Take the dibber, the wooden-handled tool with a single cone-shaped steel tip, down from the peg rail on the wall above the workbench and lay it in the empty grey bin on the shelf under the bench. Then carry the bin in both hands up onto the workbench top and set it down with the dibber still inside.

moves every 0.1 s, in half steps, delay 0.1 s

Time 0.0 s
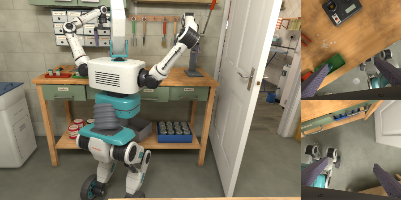C522 R559558571500600500592500460128e547515500 L410547653500600500591500460128e362515607

hold
E492489
E473464
E448432
E430408
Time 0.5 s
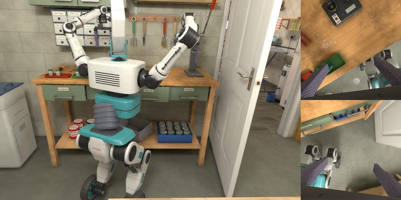C522 R559558571500600500592500460128e547515500 L410547653500600500592500460128e362515607

E426403
E439420
E462451
hold
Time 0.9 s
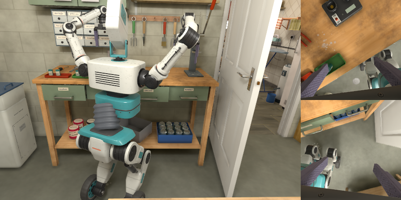C522 R559558571500600500592500460128e547515500 L410547653500600500592500460128e362515607

hold
hold
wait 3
R500498500 L500498500
R500492500e500492500 L500492500e500492500
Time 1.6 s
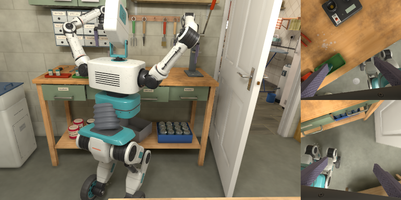C522 R559558571500600500592500460128e547515500 L410547653500600500592500460128e362515607

R500482500e500480500 L500482500e500480500
R500470500e500468500 L500470500e500468500
R500460500e500462500 L500460500e500460500
R500450500e498456502 L500450500e504456499
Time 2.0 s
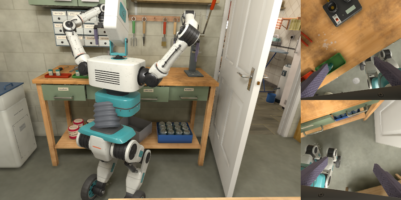C522 R559554571500600500592500460128e547511500 L410543653500600500592500460128e362511607

R500448500e498456502 L500448500e506456499
R500456500e500458502 L500454500e502458500
R500460500e500460500 L500460500e500460500
R500460500e500460500 L500462500e500460500
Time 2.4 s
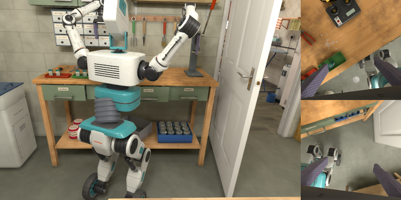C522 R559543571500600500592500460128e547501501 L410532653500600500592500460128e363501607

R500462500e500460500 L500464500e498460500
R500462500e500460500 L500462500e498460500
R500460500e500460500 L500458500e500460500
R500460500e500460500 L500458500e500460500
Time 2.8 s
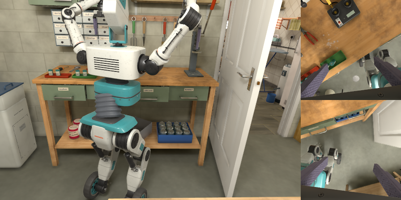C522 R559535571500600500592500460128e547492501 L410524653500600500591500460128e363492607

R500460500e500460500 L500460500e500460500
R500462500e500460500 L500462500e500460500
R500462500e500460500 L500462500e500460500
R500462500e502460500 L500462500e498460500
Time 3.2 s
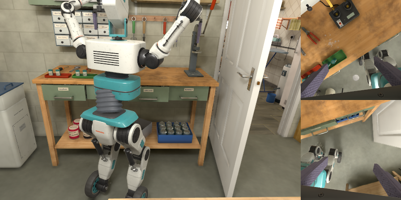C522 R559526571500600500592500460128e547483501 L410515653500600500592500460128e363483607

R500458500e500460500 L500458500e500458500
R500460500e500460500 L500460500e500460500
R500468500e502462498 L500468500e496464501
R500480500e503470495 L500480500e492472501
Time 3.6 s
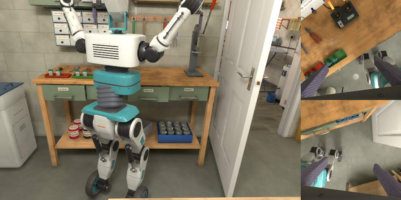C522 R559517571500600500592500460128e547474501 L410506653500600500592500460128e363474607

hold
hold
hold
hold
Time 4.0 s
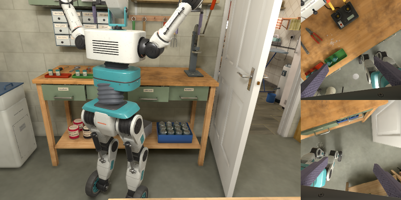C522 R559515571500600500592500460128e547470500 L410503653500600500591500460128e362471607

hold
hold
Re512508502
Re525516502
R500500500500500500460e529520503 L500500500500500500460
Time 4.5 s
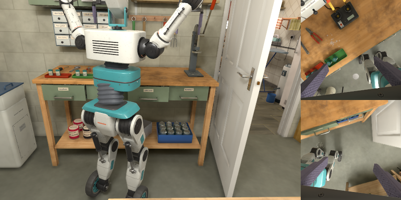C522 R559514571501600500592500460128e548471501 L410503653500600500591500460128e362471607

R498508500498504502460e515508506 L501502504504502497460
R496520503495510507460e501498508 L501506508509508494460
R491532508492518513500 L502508514517514491460
R488546512489526520460 L505512519524518488476
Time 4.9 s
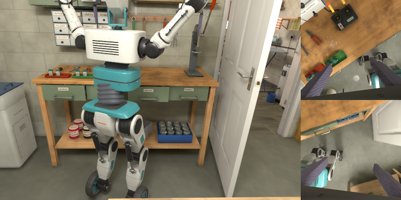C522 R558516571498600499590501457117e551473502 L410504654502600503590500457096e360472606

R485558517486534527460 L505514530530522485500
R479564522485540533460 L505512540534528484500
R476562526488546538500 L504512548536532484500
R474560529491548540500e531524513 L502512550535532482500
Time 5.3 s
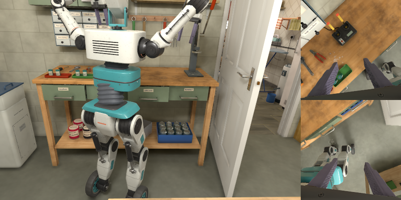C522 R555528575477597492575512435064e556475508 L411507660515596523582502442072e349479604

R477554530495550541500e531528505 L501508553534532484500
R477548534497550541500 L501508555532532486500
R484548535494552539500 L503508554532532486500
R488548537492552538500 L504508550532532486500
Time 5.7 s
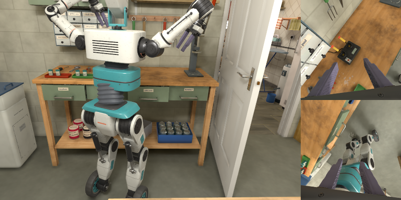C522 R549541582446584501540526412048e563481509 L411509672534585541566510425072e338492606

R492548536490552536500 L508510545533532488500
R499552533488552535500e520536486 L511512541533534490500
R503556532485554533500 L518512534535536490500
R504560534483554529500 L522514523539536489500
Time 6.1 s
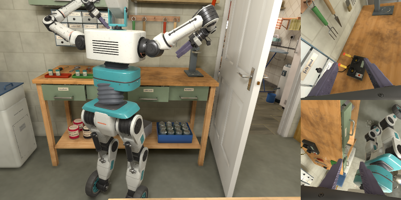C522 R548552589429567521494524403048e569491507 L413511682553569549546525415072e331507608

R503566532480554528500 L528518508539536491500
R503572530478554528500e513526494 L536520494539536491500
R499576531478554528500e510520498 L542516487541534489500
R497580529476552526500 L544510483542532485500
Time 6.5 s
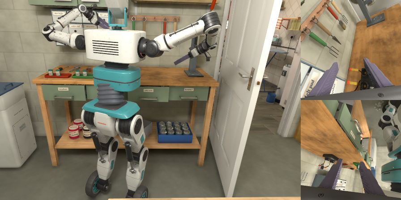C522 R548565596427556539456506410048e573498505 L418514685569553550527545415072e327524608

R492578526474552527500 L537494494541524477500
R490576524474554527500 L532476511539516467500
R492570524476554526500 L521466529532510462500
R496562523476554526500 L510460545526502459500
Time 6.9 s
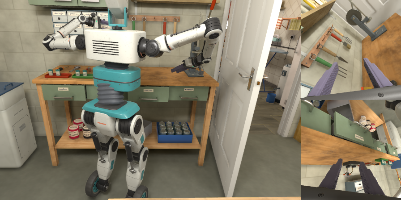C522 R546584602437550560424475440048e576504504 L428514684586521547521569430072e326540606

R500554522478552526500 L503462554520496462500
R505544519480548526500 L499470557514494465500
R509534517480544526500 L497478557511494468500e516514526
R511530514482542525500 L502486559508492472500e528540534
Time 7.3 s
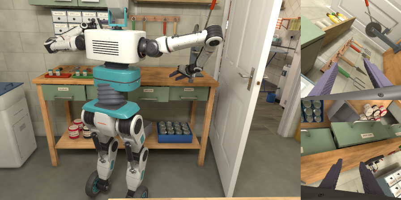C522 R546596607453549573416450479048e578512502 L429506695587489548541570441072e328544608

R508530513484540525500 L508492558506492475500e546572543
R510534512481542530500 L520494558508494472500e568590553
R512540510477546534500 L533498563506494473500e587590556
R512544510476548537500 L545502565502492475500
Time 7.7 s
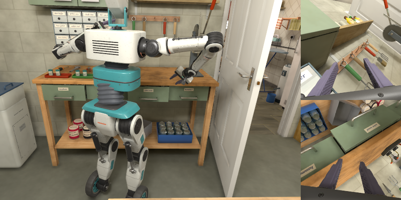C522 R548603610467552579427433513048e579520500 L431504708580468551558562448072e338558618

R508548509476544537500 L555506560500492476500
R505542505479536530500e501552494 L552508544499494482500
R509532503485526521500e493558481 L542508532496496490500
R502522502489518518500e487566472 L532504521497498492500
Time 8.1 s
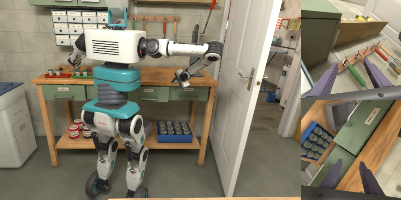C522 R550613612478559578457423546048e579531498 L442505720571455554570552451072e358572629

R500522500487518518500e484568474 L531504517497498492500
R502532498483520521500e481572481 L542510523497496492500
R502544502479528530500e478580491 L562510528494496491500
R500558498470534540500e478584504 L584514530490496489500
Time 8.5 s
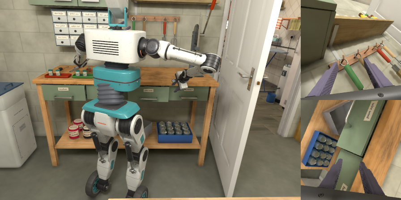C522 R551619612480564575476423559048e576546493 L450506725567452556574546452072e368574632

R498560498467534542500 L592516527488494490500
R496558499465532544500 L589520524484492489500
R492554499465530544500 L584526516482488487500
R490552500465528546500 L573534512480482487500e562498508
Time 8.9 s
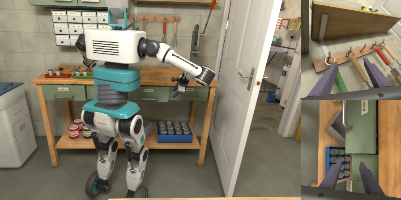C522 R550631612476574563516439578048e572563496 L470509731560452563580535451072e385575637

R488546500466526548500 L556542509475478484500e564508497
R488538502468522548500 L538548508475474482500
R487532504471518545500 L519550505477472482500e579530473
R489524506474514541500 L507544503479474483500e576530467
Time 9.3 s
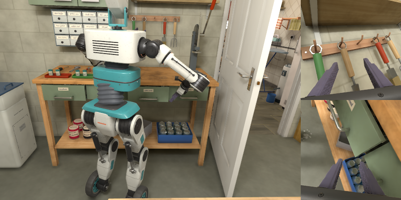C522 R547642612458577549549473583048e568574505 L483518733543457580590517460072e400577636

R491518506479510534500 L500536500483478485500e560520472
R493512505486508525500 L496526501490482488500
R494508501490506516500 L498518502493488493500
R498504500495504509500 L498510500495494497500
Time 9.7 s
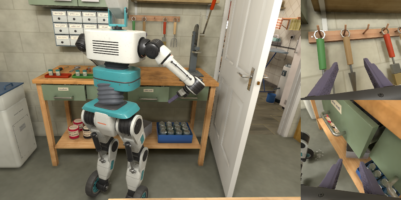C522 R545646613442570542559501581048e566581514 L483526733524464590597502475072e413582630

hold
R500500500500500500500 L500502500
hold
hold
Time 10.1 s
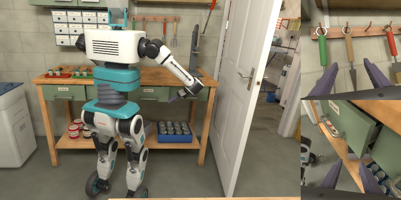C522 R545647613440569541560505580048e565582515 L483527734521466592597500478072e415582630

L502490514
L505482532
L510476545
L513474551
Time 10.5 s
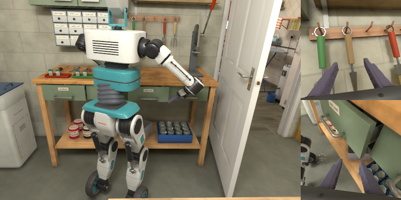C522 R545647613440569541560505580048e565582515 L484525738521466591597500478072e417579631

L510476549
L509480541
L508482537
L508486535
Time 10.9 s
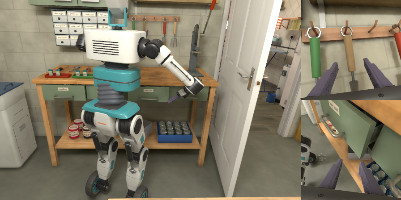C522 R545647613440569541560505580048e565582515 L486519748521465591597500478072e421569636

L507490527
L505494519
L504496510
hold
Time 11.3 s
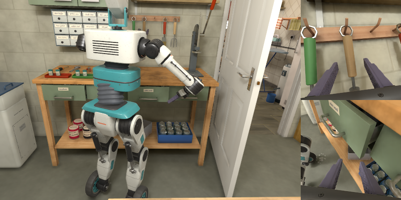C522 R545647613440569541560505580048e565582515 L487517754521466591597500478072e424562639

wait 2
L500500500500500500460
L500500500500500500460
L500500500500500500460
hold
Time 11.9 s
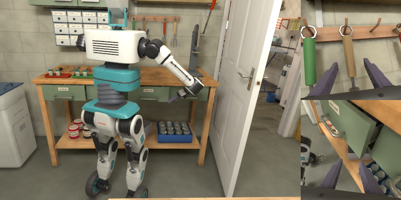C522 R545647613440569541560505580048e565582515 L488517754521466591597500478072e425562639

L500500500500500500460
L500500500500500500467
hold
hold
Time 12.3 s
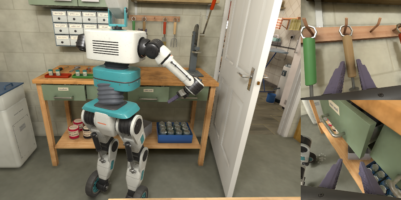C522 R545647613440569541560505580048e565582515 L488517754521466592597500478032e425562639

hold
hold
L499492496
L500480490
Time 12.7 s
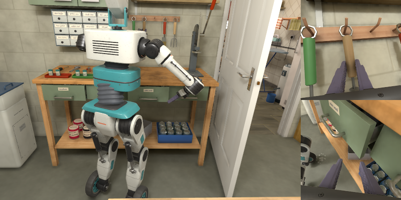C522 R545647613440569541560505580048e565582515 L488517754521466592597500478024e425562639

L501470480
L500472465
L501478455
L501484447
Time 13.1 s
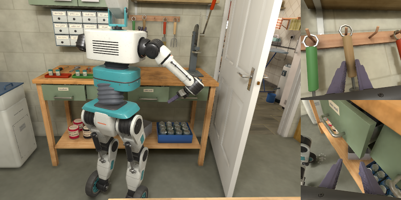C522 R545647613440569541560505580048e565582515 L488512748521466592597500477024e424564638

L502490437504502497500
L500494425507506493500
L498496425514514486500
L497496436523524478500
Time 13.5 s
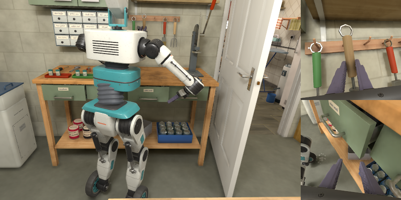C522 R545647613440569541560505580048e565582515 L488511733523463590596497474024e422573634

L499494445526528475500
L502494449527528477500
L509490446529528481500e461514498
L520488440532530485500e438486529
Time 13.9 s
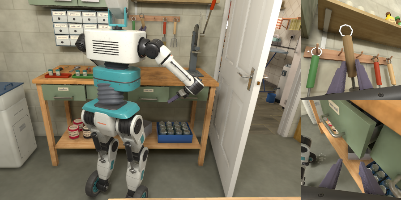C522 R545647613440569541560505580048e565582515 L488510722531444577589489456024e416583628

L529486432535534488500
L542484424539536493500
L555484416543536501500
L566486410542534509500
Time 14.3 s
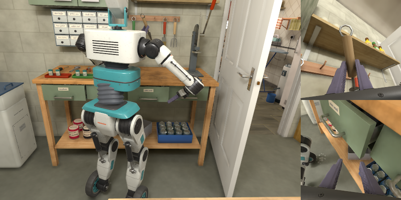C522 R545647613440569541560505580048e565582515 L496507705543422546572499431024e405577636

L573488405541530515500
L582494399540528520500
L590506398537524526500e518446523
L597530411528512534500e513458516
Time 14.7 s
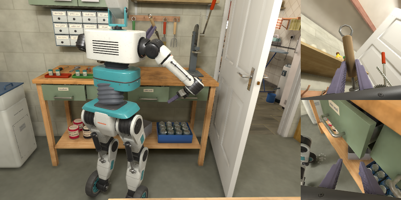C522 R545647613440569541560505580048e565582515 L513506683560420510553530421024e406566642

L599554427519500541500
L599574437510490545500
L594582442502482546500
L581582438495480545500
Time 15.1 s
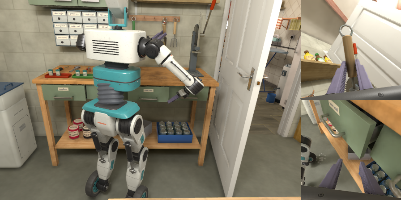C522 R545647613440569541560505580048e565581515 L535519668582442503541554426024e408562644

L565578428489482544500
L546576425483488543500
L528576426477494544500
L513580433471498543500
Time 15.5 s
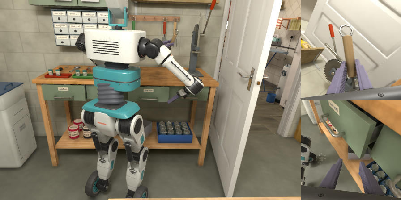C522 R545647613440569541560505580048e565581515 L548537652595475517529559425024e415582629

L502580437466500540500
L490584431466506540500
L483588422466514538500
L477590409469522532500
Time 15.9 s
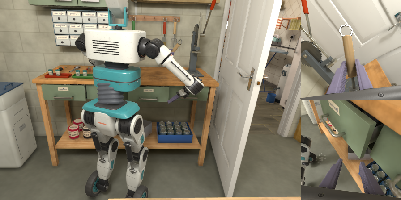C522 R545647613440569541560505580048e565581515 L547555637598510516510545411024e423593612

L472588395474528525500
L467586390478530516500
L466582392485530507500e447532474
L462582395490530500500e436532468
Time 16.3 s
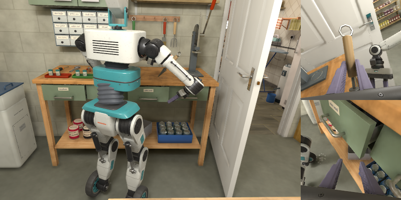C522 R545647613440569541560505580048e565581515 L541574615596527494486527405024e417598609

L458582397495528495500e428528470
L455582402499526492500e422522472
L452582407501526492500e423514478
L450582409505526491500e427506486
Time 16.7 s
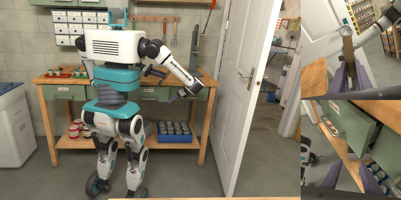C522 R545647613440569541560505580048e565582515 L531592593594523473468526409024e401604602

L448582409507526491500
L450572417505524491500
L454560431501524496500
L467542449500520498500
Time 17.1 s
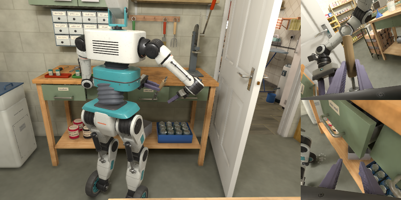C522 R545647613440569541560505580048e565582515 L520609574588518457453531417024e387605599

L478526467500514500500
L489512484500508500500
hold
hold
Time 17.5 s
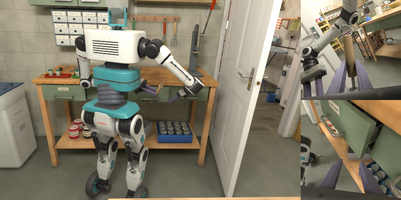C522 R545647613440569541560505580048e565582515 L516614568584517449446531422024e384604599

L500498500
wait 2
R500506500 L500504500
R500514500e498514502 L500512500e500514498
R500522500e500526502 L500520500e500526500
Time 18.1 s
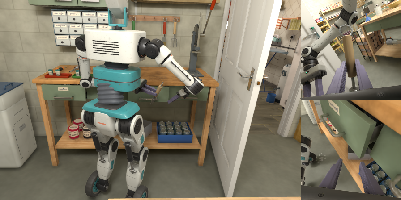C522 R545647613440569541560505580048e565582515 L516614568584518449446531422024e384604599

R500528500e502532502 L500528500e500532502
R500534500e500536502 L500534500500500500500e500536500
R500542500e498540502 L500542500e500540498
R500550500e497544505 L500548500e499542496
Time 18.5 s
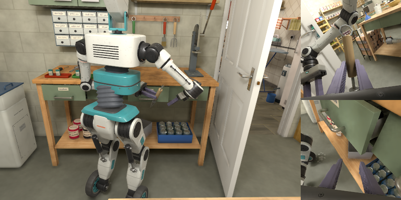C522 R545653613440569541560505580048e565588515 L516621568584518449446531422024e384611599

R500548500e499544504 L500546500e500542498
R500544500e500542502 L500544500e500542500
R500540500e500540502 L500540500e500542500
R500540500e500540502 L500538500e500540500
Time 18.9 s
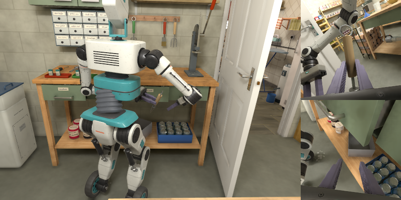C522 R545664613440569541560505580048e565598516 L516631568584518449446531422024e384620599

R500540500e500540502 L500540500e500540500
R500538500e500540500 L500538500e500540500
R500538500e500540502 L500538500e500540500
R500538500e500540502 L500538500e500540500
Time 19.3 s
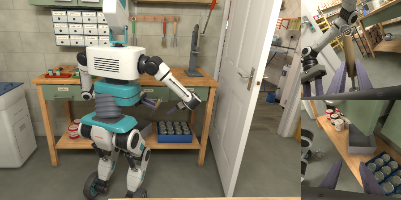C522 R545673613440569541560505580048e565607516 L516640568584518449446531422024e384629599

R500542500e500540502 L500540500e500540500
R500540500e500540502 L500540500e500540500
R500538500e500540500 L500538500e500540500
R500538500e500540500 L500536500e500540500
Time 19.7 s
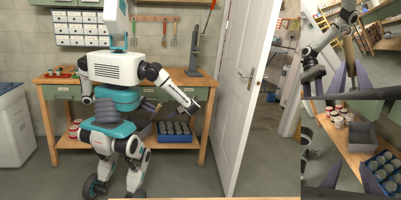C522 R545682613440569541560505580048e565616516 L516649568584518449446531422024e384638599

R500540498e500540502 L500538500e500540500
R500540500e500540502 L500538500e500540500
R500538500e500540502 L500538500e500540500
R500540500e500540502 L500538500e500540500
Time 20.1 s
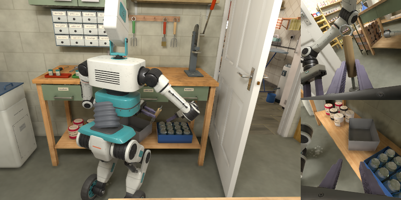C522 R545691613440569541560505580048e565625516 L516658568584518449446531422024e384647599

R500538500e500538500 L500538500e500540500
R500538500e500540502 L500538500e500540500
R500540500e500540502 L500538500e500540500
R500540500e500540502 L500538500e500540500
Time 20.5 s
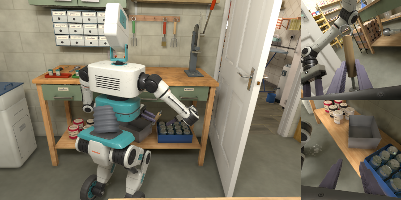C522 R545699613440569541560505580048e565634516 L516666568584518449446531422024e384656599

R500540500e500540502 L500540500e500540500
R500538500e500540500 L498538500e498540502
R500540500e500540500 L498540500e498540500
R500540500e500540502 L500540500e500540500
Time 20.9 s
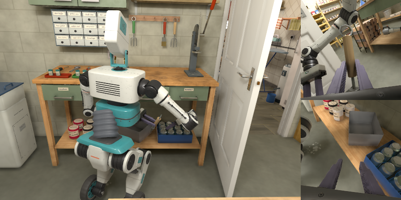C522 R545708613440569541560505580048e565642516 L516675568584518449446531422024e384664599

R500540500e500540502 L500538500e500540500
R500538500e502538500 L500536500e500540500
R500532500e502536500 L500532500e500540502
R500526500e504534497 L500526500e501536504
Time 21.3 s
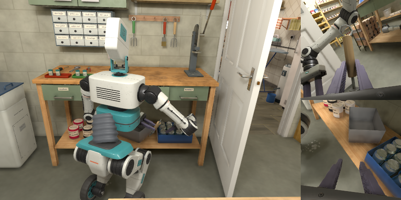C522 R545717613440569541560505580048e565651516 L516684568584518449446531422024e384673599

R500518498e502522500 L500516500e500526502
R500508498e502510500 L500508500e500512500
R500502500
hold
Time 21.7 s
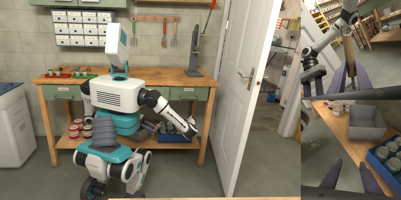C522 R545721613440569541560505580048e565656515 L516688568584518449446531422024e384679599

hold
E502509
E506533
E511565
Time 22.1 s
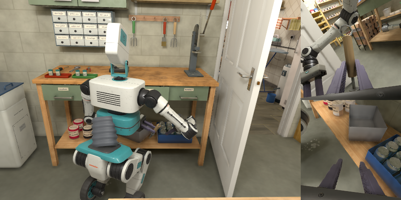C522 R545721613440569541560505580048e565656515 L516688568584518449446531422024e384679599

E515594
E517609
E517603
E513577
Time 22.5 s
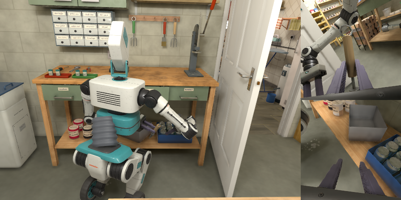C522 R545721613440569541560505580048e565656515 L516688568584518449446531422024e384679599

hold
hold
hold
hold
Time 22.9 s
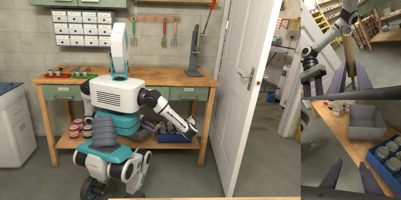C522 R545721613440569541560505580048e565656515 L516688568584518449446531422024e384679599

hold
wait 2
R498500502 L491504519500496502500
R496502506 L482510539498490506500
R489504511500498500500 L472518564497484512500
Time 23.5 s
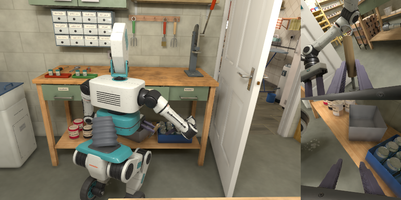C522 R544721614440569541560505580048e565656515 L515689571585519451448530420024e383679599

R479506513500498498500 L463524584497480514500
R469510520500498498500 L456528601497476516500
R459512525502498500500 L455530609497470518500
R454514529502496498500 L453528611499468516500
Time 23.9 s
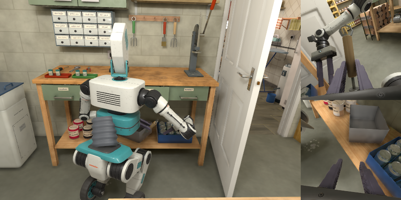C522 R539723617440569540559504581048e564658518 L506695590589529465459523412024e373675602

R446514533 L451526611499468516500
R440516536500498498500 L451526611501466514500
R436518538500496498500 L449524611501466512500
R432518540500496498500 L447520614503464510500
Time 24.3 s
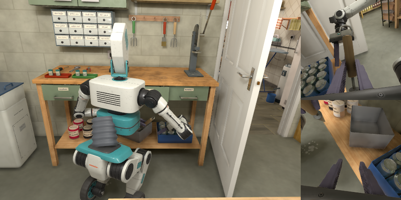C522 R527726625440570539557503582048e560663524 L495701615591539488480519404024e363670603

R431518542500498498500 L447516614505464510500
R427518543500498498500 L447512612504466508500e479496479
R425518547500498496500 L445508614506466506500
R421520547500496496500 L443506614508466503500
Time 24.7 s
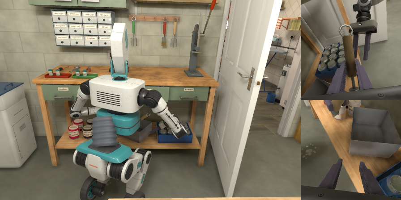C522 R511730634440571537555503583048e553668534 L483704640588545513504521402024e356667601

R415520549500496496500 L443504612508468501500
R409522554500498496500 L445500610510470503500
R405522556500498494500 L449496605512472503500
R403520554500498494500 L456492597514476505500
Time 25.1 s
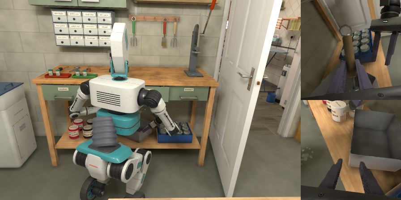C522 R491735646441572535553502585048e543671547 L471704664581545537526528408024e354667598

R405520554500500494500 L463490584516480505500
R419518547498500494500 L474488564516486505500
R434512536498500494500 L483490545512490505500
R455508525500500494500 L492492527508494503500
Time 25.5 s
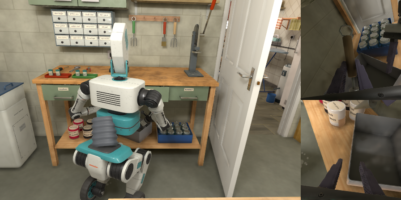C522 R472739657444575534552501585048e528671561 L464703681574543552536539415024e356669597

R473504516 L497496512504498502500
R488502507 L498496504
L500498502502500500500
L500498500
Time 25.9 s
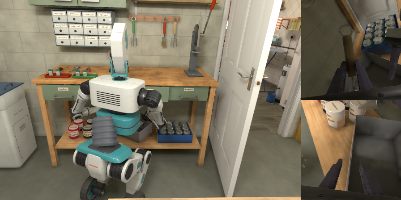C522 R467740660445577534552499586048e523670567 L463702684572543554538542417024e358670597

hold
hold
hold
R500504500 L500504500e506510496
R500518500e504516502 L500518500e506522496
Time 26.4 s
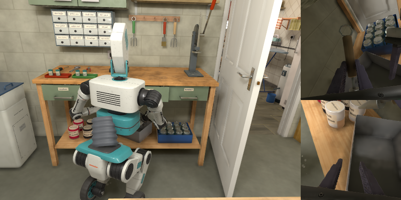C522 R467740660445577534552499585048e523670566 L463702684572543555538542417024e358670597

R500534500e502530502 L500534500e502534498
R500544500e498540502 L500542500e500540500
R498544500e498542502 L500544498e500542500
R500538500e500540500 L500538500e500542500
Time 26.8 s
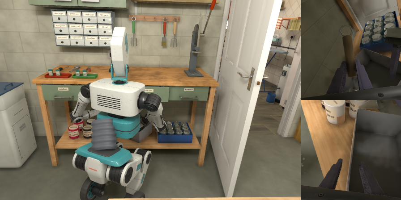C522 R466748660445577534552500585048e523676567 L463710684572543555537542417024e359677597

R502526500e504534500 L500524500e500534502
R500510500
hold
hold
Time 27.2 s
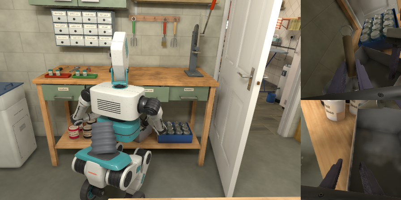C522 R467752660445576534552499585048e523683566 L463714684572543555538542417024e359683597

hold
L500500500
R500500500500500500460
R500500500500500500460
R500500500500500500460
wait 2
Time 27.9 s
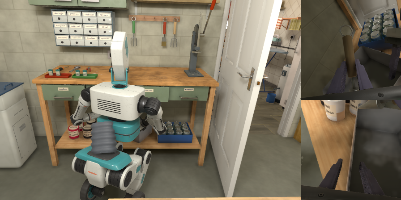C522 R467753660445577534552499585048e523682567 L463714684572543555537542417024e359683597

R500500500500500500473
hold
hold
hold
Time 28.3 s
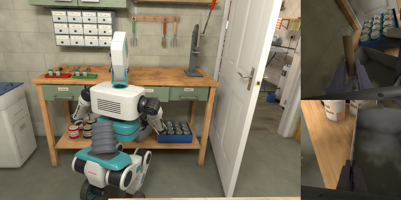C522 R467753660445577534552499585006e523682567 L463714684572543555537542417024e359683597

hold
R502500498 L502500498498500502500
R505500492500498500500 L504502496492502503500
R511500481500496500500 L507504492484504503500
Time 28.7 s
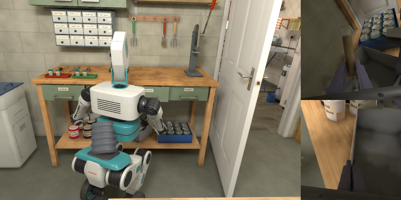C522 R467753660445577534552499585002e523682566 L463715683572544554537542417024e359683597

R514500471500492500500 L509510483476506506500
R518500465500492500500 L513514479471506510500
R520500461500492502500 L514518475467504514500
R523500456500490502500 L514522475467502518500
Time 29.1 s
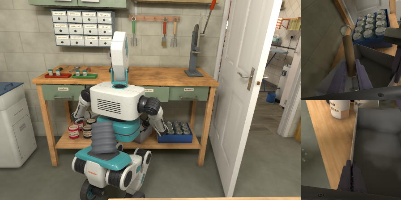C522 R469753654444577531548499588002e527683563 L465717680571555543532529410024e360681603

R523500456500490502500 L512526475469502520500
R523500456500492502500 L512530475471500522500
R523498456500490502500 L510534475473496524500
R523498456500490502500 L509538477476490528500
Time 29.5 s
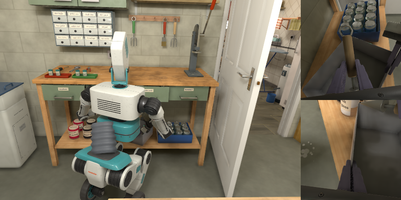C522 R474753646442577527541499591003e533685557 L468723675561574527528511405024e367681611

R521498459500490502500 L507540480478488529500
R520498465500490502500 L507538480482488527500
R516498471500492502500 L505534484487488523500
R512498475500496502500 L503526488491488519500
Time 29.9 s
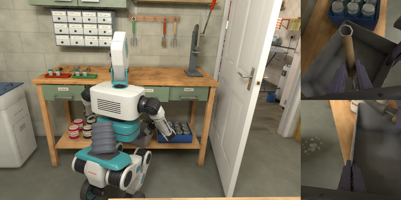C522 R479753638440577522534499594003e538685551 L470731671544588518534502406024e380681617

R509498481500496502500 L501516492493492512500
L502508496496496506500
R502498496
L500500500
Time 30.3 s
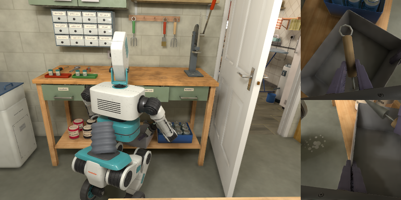C522 R481753633440577520531499595002e541685548 L470736668531594514541500409024e386681619

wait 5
R500498502
hold
hold
L500518500
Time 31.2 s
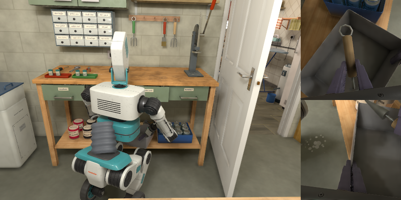C522 R482753633440577520531499595002e541685548 L470736668531594514541500409024e386681618

L502538502
L506560502
L506572502
L506578502
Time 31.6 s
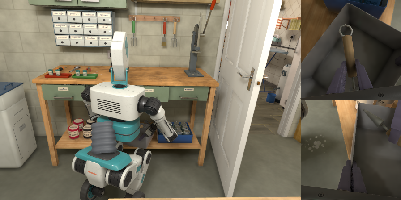C522 R482753633440577520531499595002e541685548 L471747668531594514541500409024e388683617

L506574504
L506570502
L504564502
L504552502
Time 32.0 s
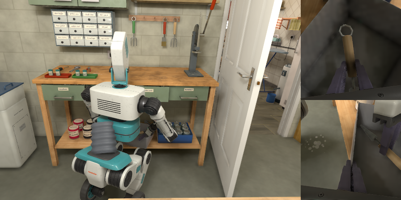C522 R482753633440577520531499595002e541685548 L472763669531594514541500409024e392685614

L504540502
L502528502
L502518500
L500508500
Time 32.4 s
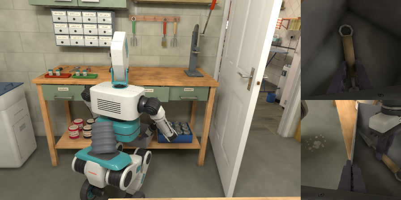C522 R482753633440577520531499595002e541685548 L473771669531594514541500409024e397685614

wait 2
R498498502500500502540 L500500500500500500526
R498498502500500502540
R498498502500500502540
R498498502500500502540
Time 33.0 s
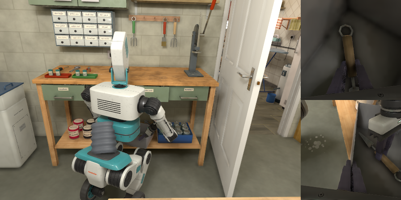C522 R482753633440577520531499595002e541685548 L473772669531594514541500409030e398685614

R498498502500500502540
L498502500
R500500498
hold
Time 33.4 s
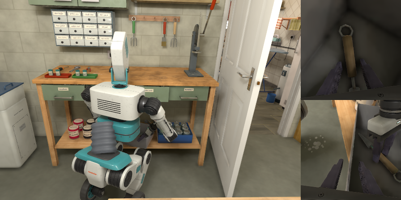C522 R481752633439577520531499595044e541685548 L473773669531594514541500409050e398685614

R500498498 L500496500
R502482498 L500478500
R502462500 L500456500
R502442504500502500500 L500430500
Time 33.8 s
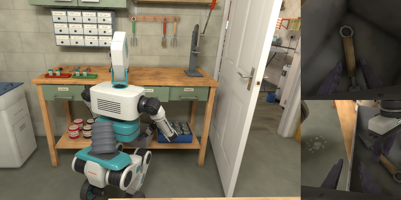C522 R481751633439577520531500595044e541684548 L473771669531594514541500409050e397685614

R503432508498508500500 L500410500
R510444523496522498500 L500396502
R518466537494536496500 L500392502500498502500
R525480547494542496500 L494410502506488508500
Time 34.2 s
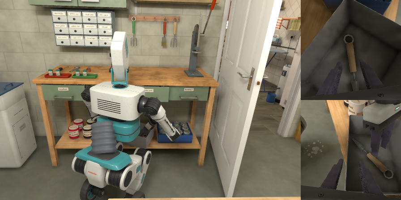C522 R483738636442578524539500592044e545682548 L473752669531594515541501409050e391684616

R527484550494544498500 L484436503515476513500
R531488552494544498500 L476460502523468515500
R533490554496544496500 L470472502529464514500
R536492556496544496500 L460480503535464510500
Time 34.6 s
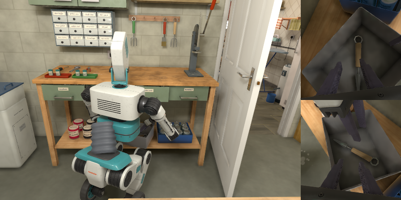C522 R490734648455580539570504572044e543683549 L469736670518593533557517420050e390683616

R538494558496544496500 L454480505538466504500
R540498558496544496500 L446486503540468497500
R540502558498546496500 L440490502540470493500
R542504555498548496500 L432494502539474485500
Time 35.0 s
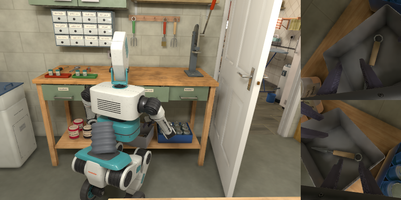C522 R498733661472583549590504544044e539683555 L458732670505579561575537445050e385688608

R544506555496548496500 L430498502539478478500
R543510551496550496500 L428506505534482470500e410490446
R539514546498550496500 L428512505528486462500e407478452
R535516540498548496500 L434518504517492459500
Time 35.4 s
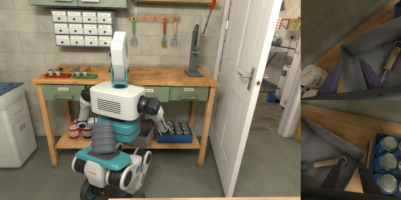C522 R508735672494585553600502508044e531682563 L443732671507559580589533468050e369688596

R532516532498546496500 L446522505507498459500
R525514522498538498500 L460520507500502464500
R517512515498530498500 L472518504494504472500
R511508509500520498500 L484512503493502482500
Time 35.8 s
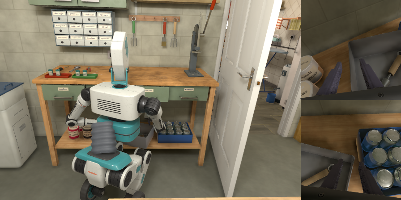C522 R514738679511586550597501477044e522680570 L432736672522552583595507470050e351681589

R506506506500512498500 L492508503495500490500
L496504500498500496500
hold
hold
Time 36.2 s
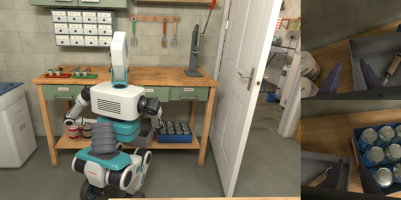C522 R515739680516586549595499469044e519679573 L430738672527552581595500469050e348678589

L500500500
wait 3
R500502498
hold
R500500500
hold
hold
R502520500500500500492 L502516498500500500492
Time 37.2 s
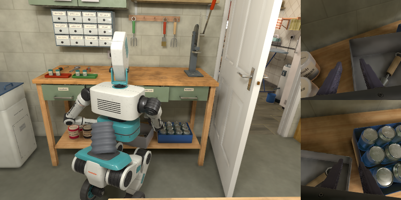C522 R515739680516586549595499469044e519679573 L430738672526553581595500469050e347678589

R504540500 L504532496
R504550498 L504544496e517516491
R504550500 L502546498e520516493
R502542500 L500538500e516514493
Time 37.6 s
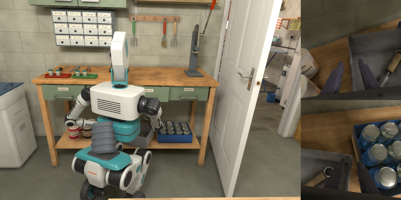C522 R516745680516586549595499469036e518679573 L431742672526552581595500469042e350680587

R502528500 L500528498e512510495
R500512500 L500514500e506504498
L500504500500498500500e504500500
hold
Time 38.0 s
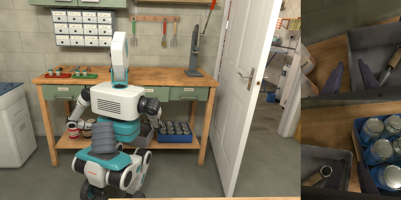C522 R516753679516586549595499469036e516678574 L431750672526552581595500469042e353683586

L500500500500500500500
R500500500500500500464 L500500500500500500460
L498500500500500500460
L500500500500500500460
hold
L500500500
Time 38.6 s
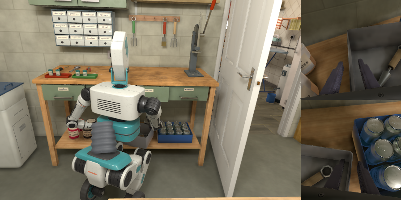C522 R516753680516586549595499469036e516678574 L431750672526552581595500469042e353682586

L500500500500500500477
hold
hold
hold
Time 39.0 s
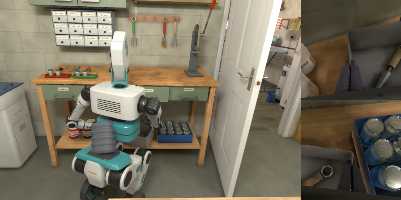C522 R516753680516586549595500469003e516678574 L431750672526552581595500469003e353682586

L500500500
hold
hold
R500484496 L500482500500500500500
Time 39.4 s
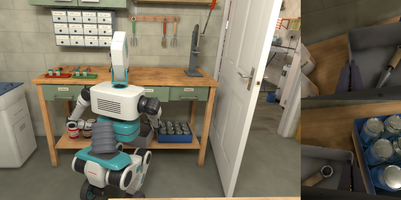C522 R516753679516586549595500469003e516678574 L431750672526552581595500469003e353682586

R497466490 L498464496
R494448474502504500500 L493448490502504500500
R491444450502508500500 L491444481502510500500
R490442431500512500500 L490442473500514500500
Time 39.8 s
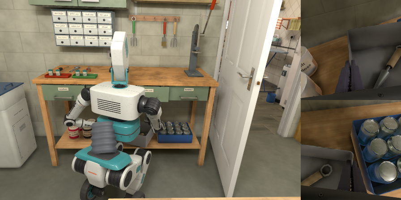C522 R515746675518586548594500466003e518681570 L430743669529552580594500466003e349679586

R495440418500516500500e522532440 L496442470500516500500
R504442412502518500500e528526440 L508440471502520500500
R517442413502520500500 L523440477502520500500
R533444418500520500500 L543442483500522500500
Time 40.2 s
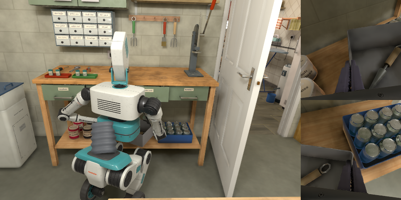C522 R516734656524586545589500454003e522688557 L430731663539553575589500454003e338669589

R549446423500522500500 L561444490500522500500e501484542
R564450430502522500500 L578450497502522498500e517502547
R574454437502520498500 L590456502502522498500
R581460447500518500500 L600462504500520498500
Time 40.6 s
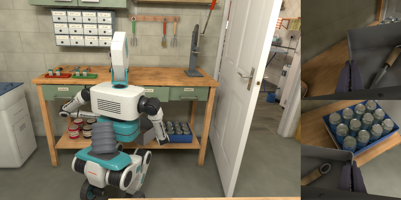C522 R528723640531586541579500439003e527691546 L445720661552553568579500439003e338665597

R585466453502518500500 L605466505500518498500
R588472458502516500500 L606472503502516498500
R590474460502514498500e544486467 L608476499502514498500
R592478462500512498500 L608480493500512498500
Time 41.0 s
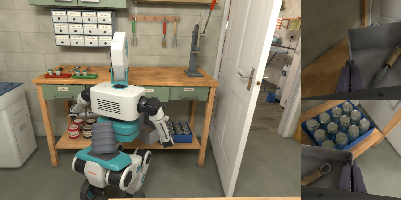C522 R547717629537586536570500429003e534691538 L467714661560553560570500429003e350673607

R592484460500510500500 L608484489500510500500e588532532
R594486458500508500500 L605486481500508500500e590530524
R591488456500506500500 L603488473500508498500e591530512
R591492450500506500500 L600494466500506498500e592530502
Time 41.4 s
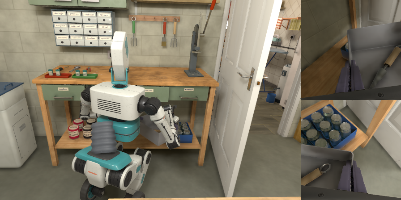C522 R568714620539586533564500424003e543687530 L491711658565553555564500424003e370680614

R589494446502504500500 L598496458500506498500e590526494
R584496441500504500500 L593496450e587522486
R580498435500504500500 L587500444500504498500
R574500427500504500500 L582500439500506500500
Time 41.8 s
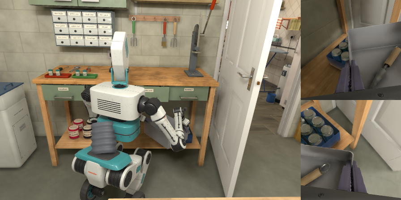C522 R587714607541586532562500421003e550683517 L512711648567552552561500421003e390686613

R565502420500506500500 L574502433500506500500
R550502411500508500500 L564504428500508498500e557506478
R536504404500510500500 L553506426500512498500e544494501
R520504399500514500500 L544504429500514500500e533488514
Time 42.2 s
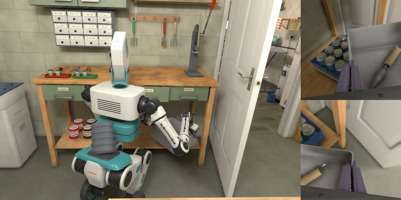C522 R600715588543585530557500418003e551678501 L527712633570552549557500418003e405689607

R507504395500516500500 L534504430498516500500e525490508
R493502394500516500500 L524504432498518500500e514496501
R483502395500518500500 L518504435498518500500e506500498
R475502397500518500500 L512504435500520500500e502500498
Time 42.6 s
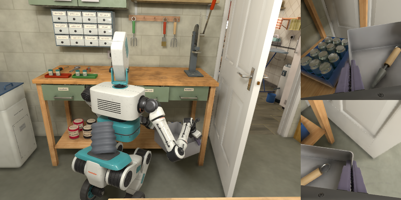C522 R601717565546586524547500412003e541675484 L534714619575552540547500412003e410687608

R471504398500518500500 L510504435500520500500e500500498
R467504398500520500500 L510504435500520500500e502496506
R466504400500520500500 L508504437500520500500e505494512
R466502408500518500500 L506504439500518500500e504496508
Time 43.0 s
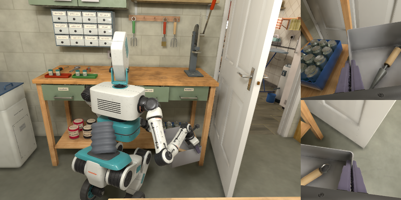C522 R596718545549586518535500406003e522672470 L536715607580552530535500406003e411687608

R469502420500516500500 L505504446498516500500
R478500445500512500500e437488488 L504502462500512500500
R488500469e456500501 L502500476500508500500
R493500484502504500500
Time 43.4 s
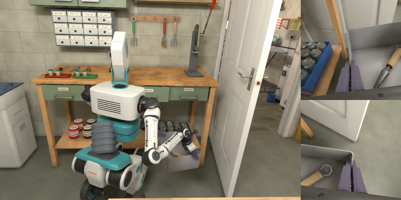C522 R589719527551585512524499403003e505667464 L537716595583552520524500403003e411686609

R498498496
hold
L500498498
hold
R500498502
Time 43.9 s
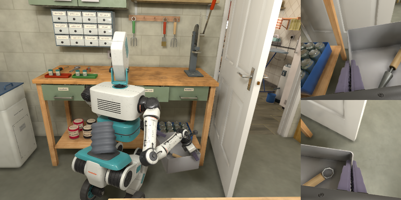C522 R589719525551585512523500403003e502668464 L537717594583552520523500403003e412686609

Re498492502 Le498490500
R498498500e496484504 L500498498e498482498
R498498500e492480506 L500500498e496476496
Re493478508 Le496474492
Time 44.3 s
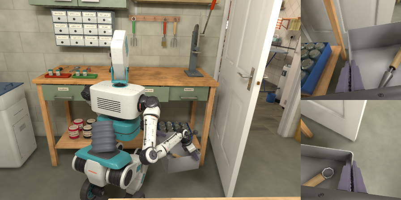C522 R589720525551585512523500403003e501666464 L538716595583552520523500403003e411685608

Re493474508 Le495470490
R498498500500500502500e493472508 Le497466490
Re493470510 Le497464490
Re495468508 Le497466490
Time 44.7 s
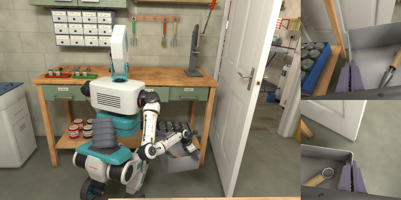C522 R589720525551585512523500403003e500661466 L538717595583552520523500403003e410679606

Re496470506 Le499468490
Re496472506 Le499470490
Re498476506 L498496498e499472490
R498496502e498480506 Le500476494
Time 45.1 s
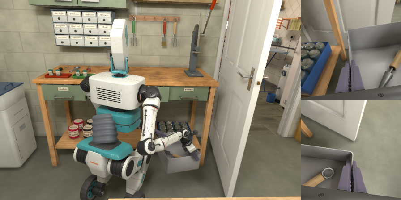C522 R589720525551585512523500403003e498654468 L538717594583552520523500403003e410672603

R498494500e498486504 L500496498
Re500492502
hold
hold
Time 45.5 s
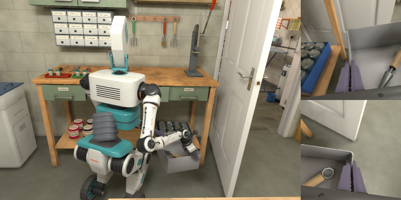C522 R589720525550586512523500403003e498651470 L537717595583552520523500403003e410668601

hold
L500494498
R498486500e500488498 L500488498e500488502
R500476500e500478498 L500478498e500478500
R500470502e502470498 L500470498e500470500
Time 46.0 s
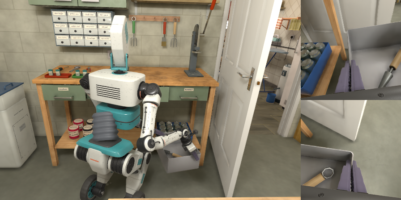C522 R589718525550586512523500403003e498650469 L537715594583552520523500403003e410667601

R498464502e502464498 L500464500e500464502
R498454500e500458498 L500456498e498458504
R498448500e500456498 L500448498e498456506
R498444500e500456496 L500446498e499456508
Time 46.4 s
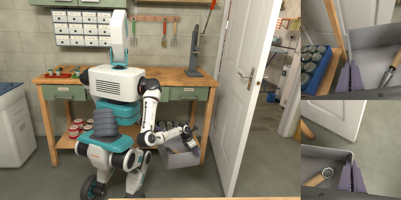C522 R589710525550586512523500403003e498643469 L537707594583552520523500403003e410660601

R498450502e500458498 L500452500e498458506
R498456502e500458498 L500458500e498458502
R500454502e500456498 L500456498e498458502
R498452500e500456498 L500454498e500458504
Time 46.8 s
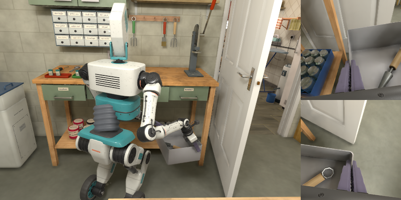C522 R589700526550586512523500403003e498633469 L537697595583552520523500403003e410650601

R498456500e500458498 L500456498e500458504
R498456500e500458498 L500458498e498458502
R498458500e500458498 L500458498e498458500
R498456502e500458498 L500456498e498458502
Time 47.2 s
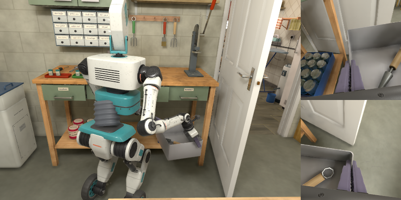C522 R589690525550586512523500403003e498624469 L538687594583552520523500403003e410641602

R498456502e500458500 L500458498e500458504
R500454502e500458498 L500456498e500458504
R498456500e500458498 L500458498e498458502
R498456500e500458498 L500456498e498458502
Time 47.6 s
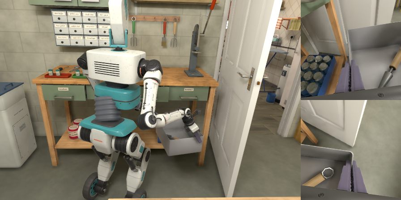C522 R589682525550586512523500403003e498615469 L537679595583552520523500403003e410632602

R498458502e500458500 L500458498e498458502
R498456502e500458500 L500458498e498458502
R498456500e500458498 L500456498e498458502
R498456500e500458498 L500456498e500458502
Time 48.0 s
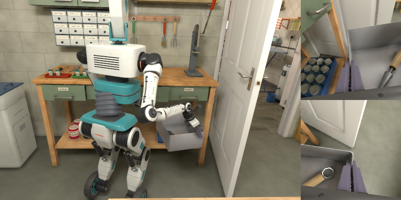C522 R589672525550586512523500403003e498606469 L537669595583552520523500403003e410623601

R498454502e500458498 L500456498e500458504
R500456502e500458500 L500458498e498458502
R498454502e500458500 L500456498e498458502
R498454500e500458498 L500456498e498458504
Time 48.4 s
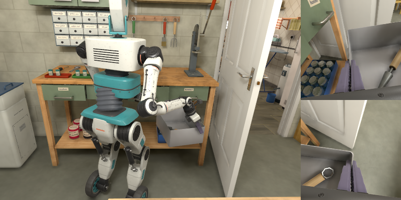C522 R589663525550586512523500403003e498597469 L537660595583552520523500403003e410614601

R498456500e500458498 L500456498e500458504
R498458500e500458498 L500458498e498458502
R498462500e500460500 L500462498e500460500
R498468502e498462502 L500470498e500462498
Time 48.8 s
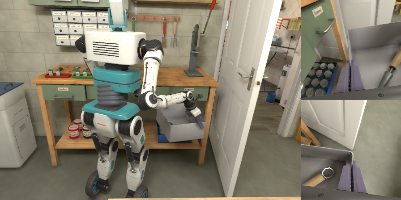C522 R589654525550586512523500403003e498588469 L538651594583552520523500403003e410605601

R498478502e500476502 L500480498e500472498
R498488500e500488500 L498490498e500488502
Re500498498
hold
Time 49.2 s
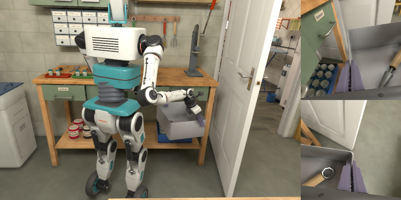C522 R589651525550586512523500403003e498582470 L537648594583552520523500403003e410599601

hold
R498492502 L500492502
R495478510502502500500 L499478512
R491460523502504500500 L500460524500504500500
R492436535500506500500 L507440540498506498500
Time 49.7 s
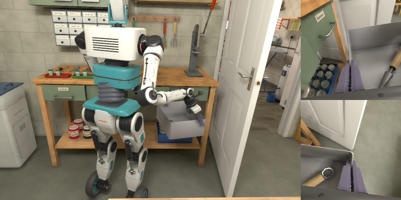C522 R589650526550586512523500403003e498583470 L537647595583552520523500403003e410599602

R497420540500508500500 L517422551498508498500
R509416540502510500500 L535414552500512498500e531440582
R520418533502512500500 L551416549502514498500
R534420526502512500500 L567420542500514498500
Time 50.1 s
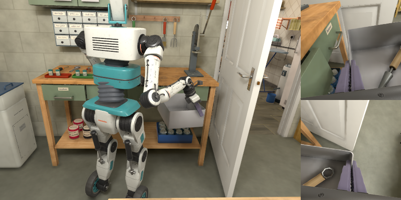C522 R588634534551586508517499401003e503587474 L541632606584553514517500401003e413590617

R543424521502510500500 L574422535500512498500
R555426519502508498500e590508530 L580426527500510498500
R561426514502508498500e594498530 L581426521500508498500
R567422512 L577422513
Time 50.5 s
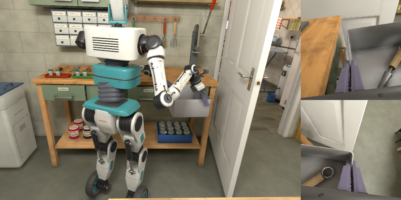C522 R597619538551586504508500400003e521591481 L557616614585553507508500400003e427574628

R573418513502498500500 L568418506500500498500
R571414516500490500500 L548414497500492498500
R565410520500482498500e589458518 L521412487500484498500e533472490
R550408525502474498500e580436493 L487412477500476498500e518484495
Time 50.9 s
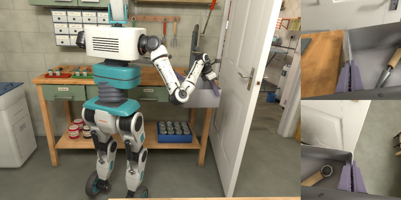C522 R613602541551586505510500400003e542587488 L572599616585553508510500400003e441561627

R534412536502468498500e573420475 L456416473500468498500e508496496
R512428555500464498500e559432488 L433432484500466498500e496504502
R491448577500466500500e551452509 L420452503500468498500
R474470596500470500500 L416472527500472498500
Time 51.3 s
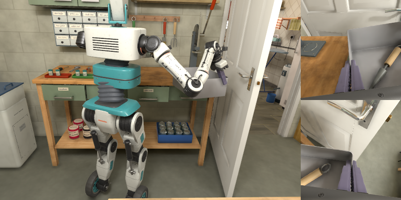C522 R621585548549586517532500405003e557572486 L564582612580552528533500406003e443560626

R463486605502474500500 L415488543500476500500
R455494609502478500500 L417494553500478500500
R453494609500478500500 L419496557500480500500e448508529
R451496605502482500500 L424496559500482500500e446504529
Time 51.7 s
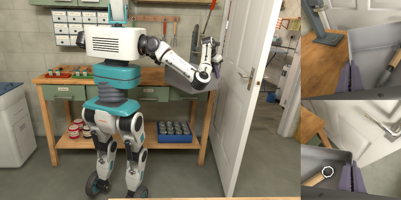C522 R615582570545586526551500414003e567564492 L545579621573552544551500414003e435563631

R448496601502484500500e545442543 L428494559500484500500e444504528
R454494589502486500500e539446546 L435496552500488500500e449504523
R461494577502488500500e529460546 L447496545500490500500e455502519
R462496571502490500500e520490559 L449496545500490500500e455502515
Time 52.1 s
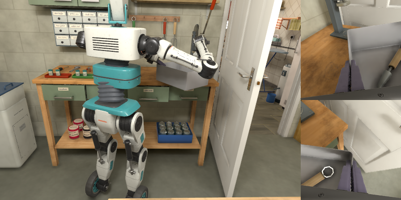C522 R605582592541586531561499421003e576551501 L530579633568552552561500421003e423564637

R455496583502488500500e509530586 L441496554500488500500e445500518
R448496597502488500500 L434496564500488500500e435498518
R444496604502488500500 L430496571500488500500e431496516
R444496602502488500500 L432496568500488498500e431494514
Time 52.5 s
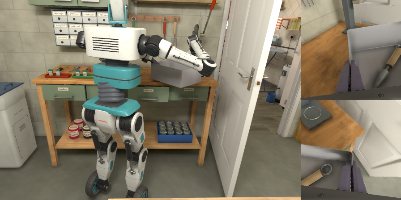C522 R595582610538586534567499426003e579556519 L517579645563553557567500426003e411564640

R446496600502488500500 L434494568500488500500e431492512
R446496602502488500500 L436494570502488500500e432490508
R446496602502488500500 L436494572502488500500e434488504
R446496602502488500500 L438496572500490500500e436488502
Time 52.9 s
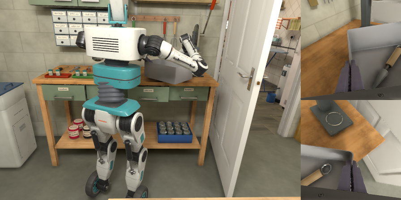C522 R584581632535586537574499432003e574561543 L503579660558552562573500432003e396562643

R448494603502488500500 L440494572500490500500e440486500
R450496603502488500500 L442494572502488500500e446486499
R452496603502488502500 L446494572502488500500e452482499
R454496603502488502500 L450494571500488500500
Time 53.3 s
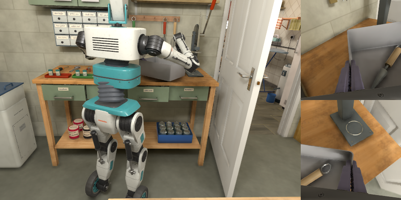C522 R575581651533586540578499438003e566559562 L492579674553553566578499438003e383560643

R462494597502490502500 L456492567500490500500
R469494586502490500500 L466494558502490500500
R478500570502490500500 L475500546502490500500
R483510553502492502500 L482508533
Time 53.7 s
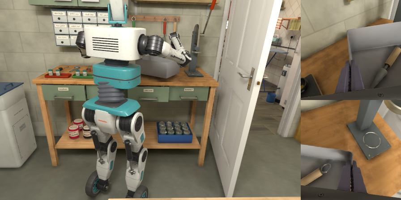C522 R567581673529586542583499444003e556554578 L482579689548553570583499444003e376557642

R488520531 L487516521500496500500
R491524515 L493522508500498500500
R494524504 L496522502
R496520500 L498518500
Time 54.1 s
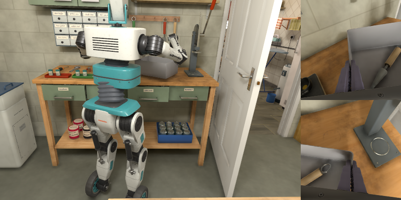C522 R564585683528586544585499448003e552552583 L479583695545552572585499448003e375559641

hold
R494502498 L496500498
hold
hold
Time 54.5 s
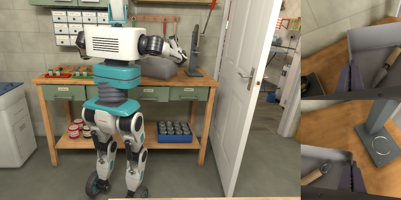C522 R564588683527586544585500448003e551554582 L480585695545552573585500448003e375560641

R496502500500500500540 L498502500500500500540
R496502500500500500540 L498502500500500500540
R496500500500500500540 L498502500500500500540
R496502498500500500540 L498502500500500500540
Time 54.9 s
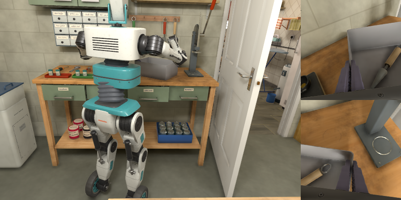C522 R564588683527585544586500448017e551554582 L479585695545552573585500448003e375560641

R502506498500500500522 L498502500500500500540
L494504502500500500526
hold
R500502498
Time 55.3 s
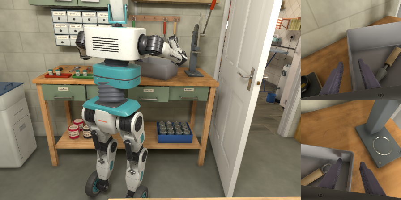C522 R564588683527585545586500448050e551554582 L479585695545552573585500447043e375560641

hold
hold
R500496500 L498496500
R500478498 L498478500
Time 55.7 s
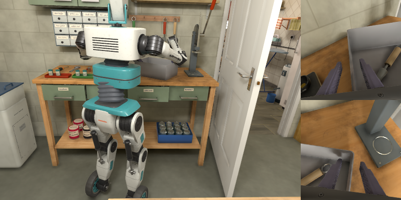C522 R564588683527585544586500448050e551554582 L479585695545552573585500447050e375560641

R498458498 L498456498
R498438496 L498440496e505470514
R497428490502500500500 L492430495e501464514
R498420476508500496500 L475420490e489458511
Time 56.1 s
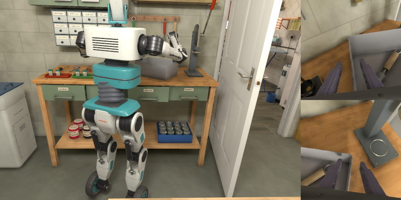C522 R563578682527585545586500448050e552551583 L479575695545552573585500447050e375556642

R501416460513500491500 L457416485
R507416445515500489500 L439420486
R508424437517500489500 L431428488
R508438439517500489500 L431442492
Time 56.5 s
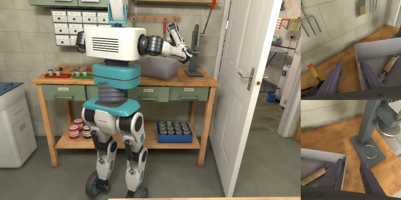C522 R564559673532578553586500448050e558549578 L468557692545552573585500447050e368547643

R507452447513500491500 L440454496
R506468462508500496500 L458470497
R505482478504500498500 L476482500
L490492501
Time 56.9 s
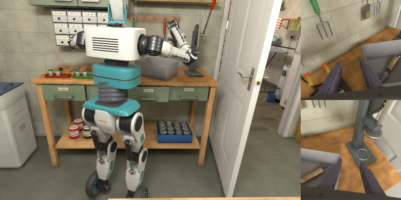C522 R565550662536571561586500449050e565551570 L457548691545552573585500447050e357541639

hold
R500500500
hold
hold
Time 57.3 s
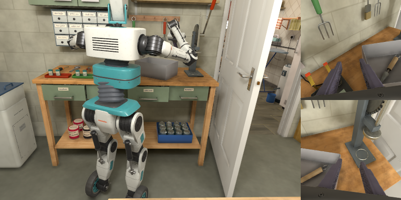C522 R565549662537571561586500448050e565551569 L456548691545552573585500447050e356541638

hold
hold
hold
hold
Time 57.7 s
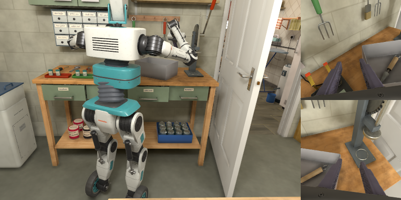C522 R565549662537571561586500448050e565551569 L456548691545552573585500447050e356541639

hold
hold
hold
hold
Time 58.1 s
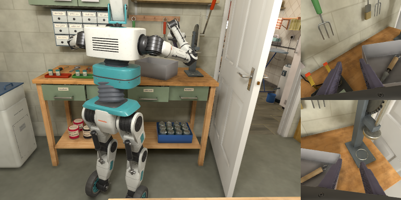C522 R565549662537571561586500448050e565551569 L456548691545552573585500447050e356541639

done
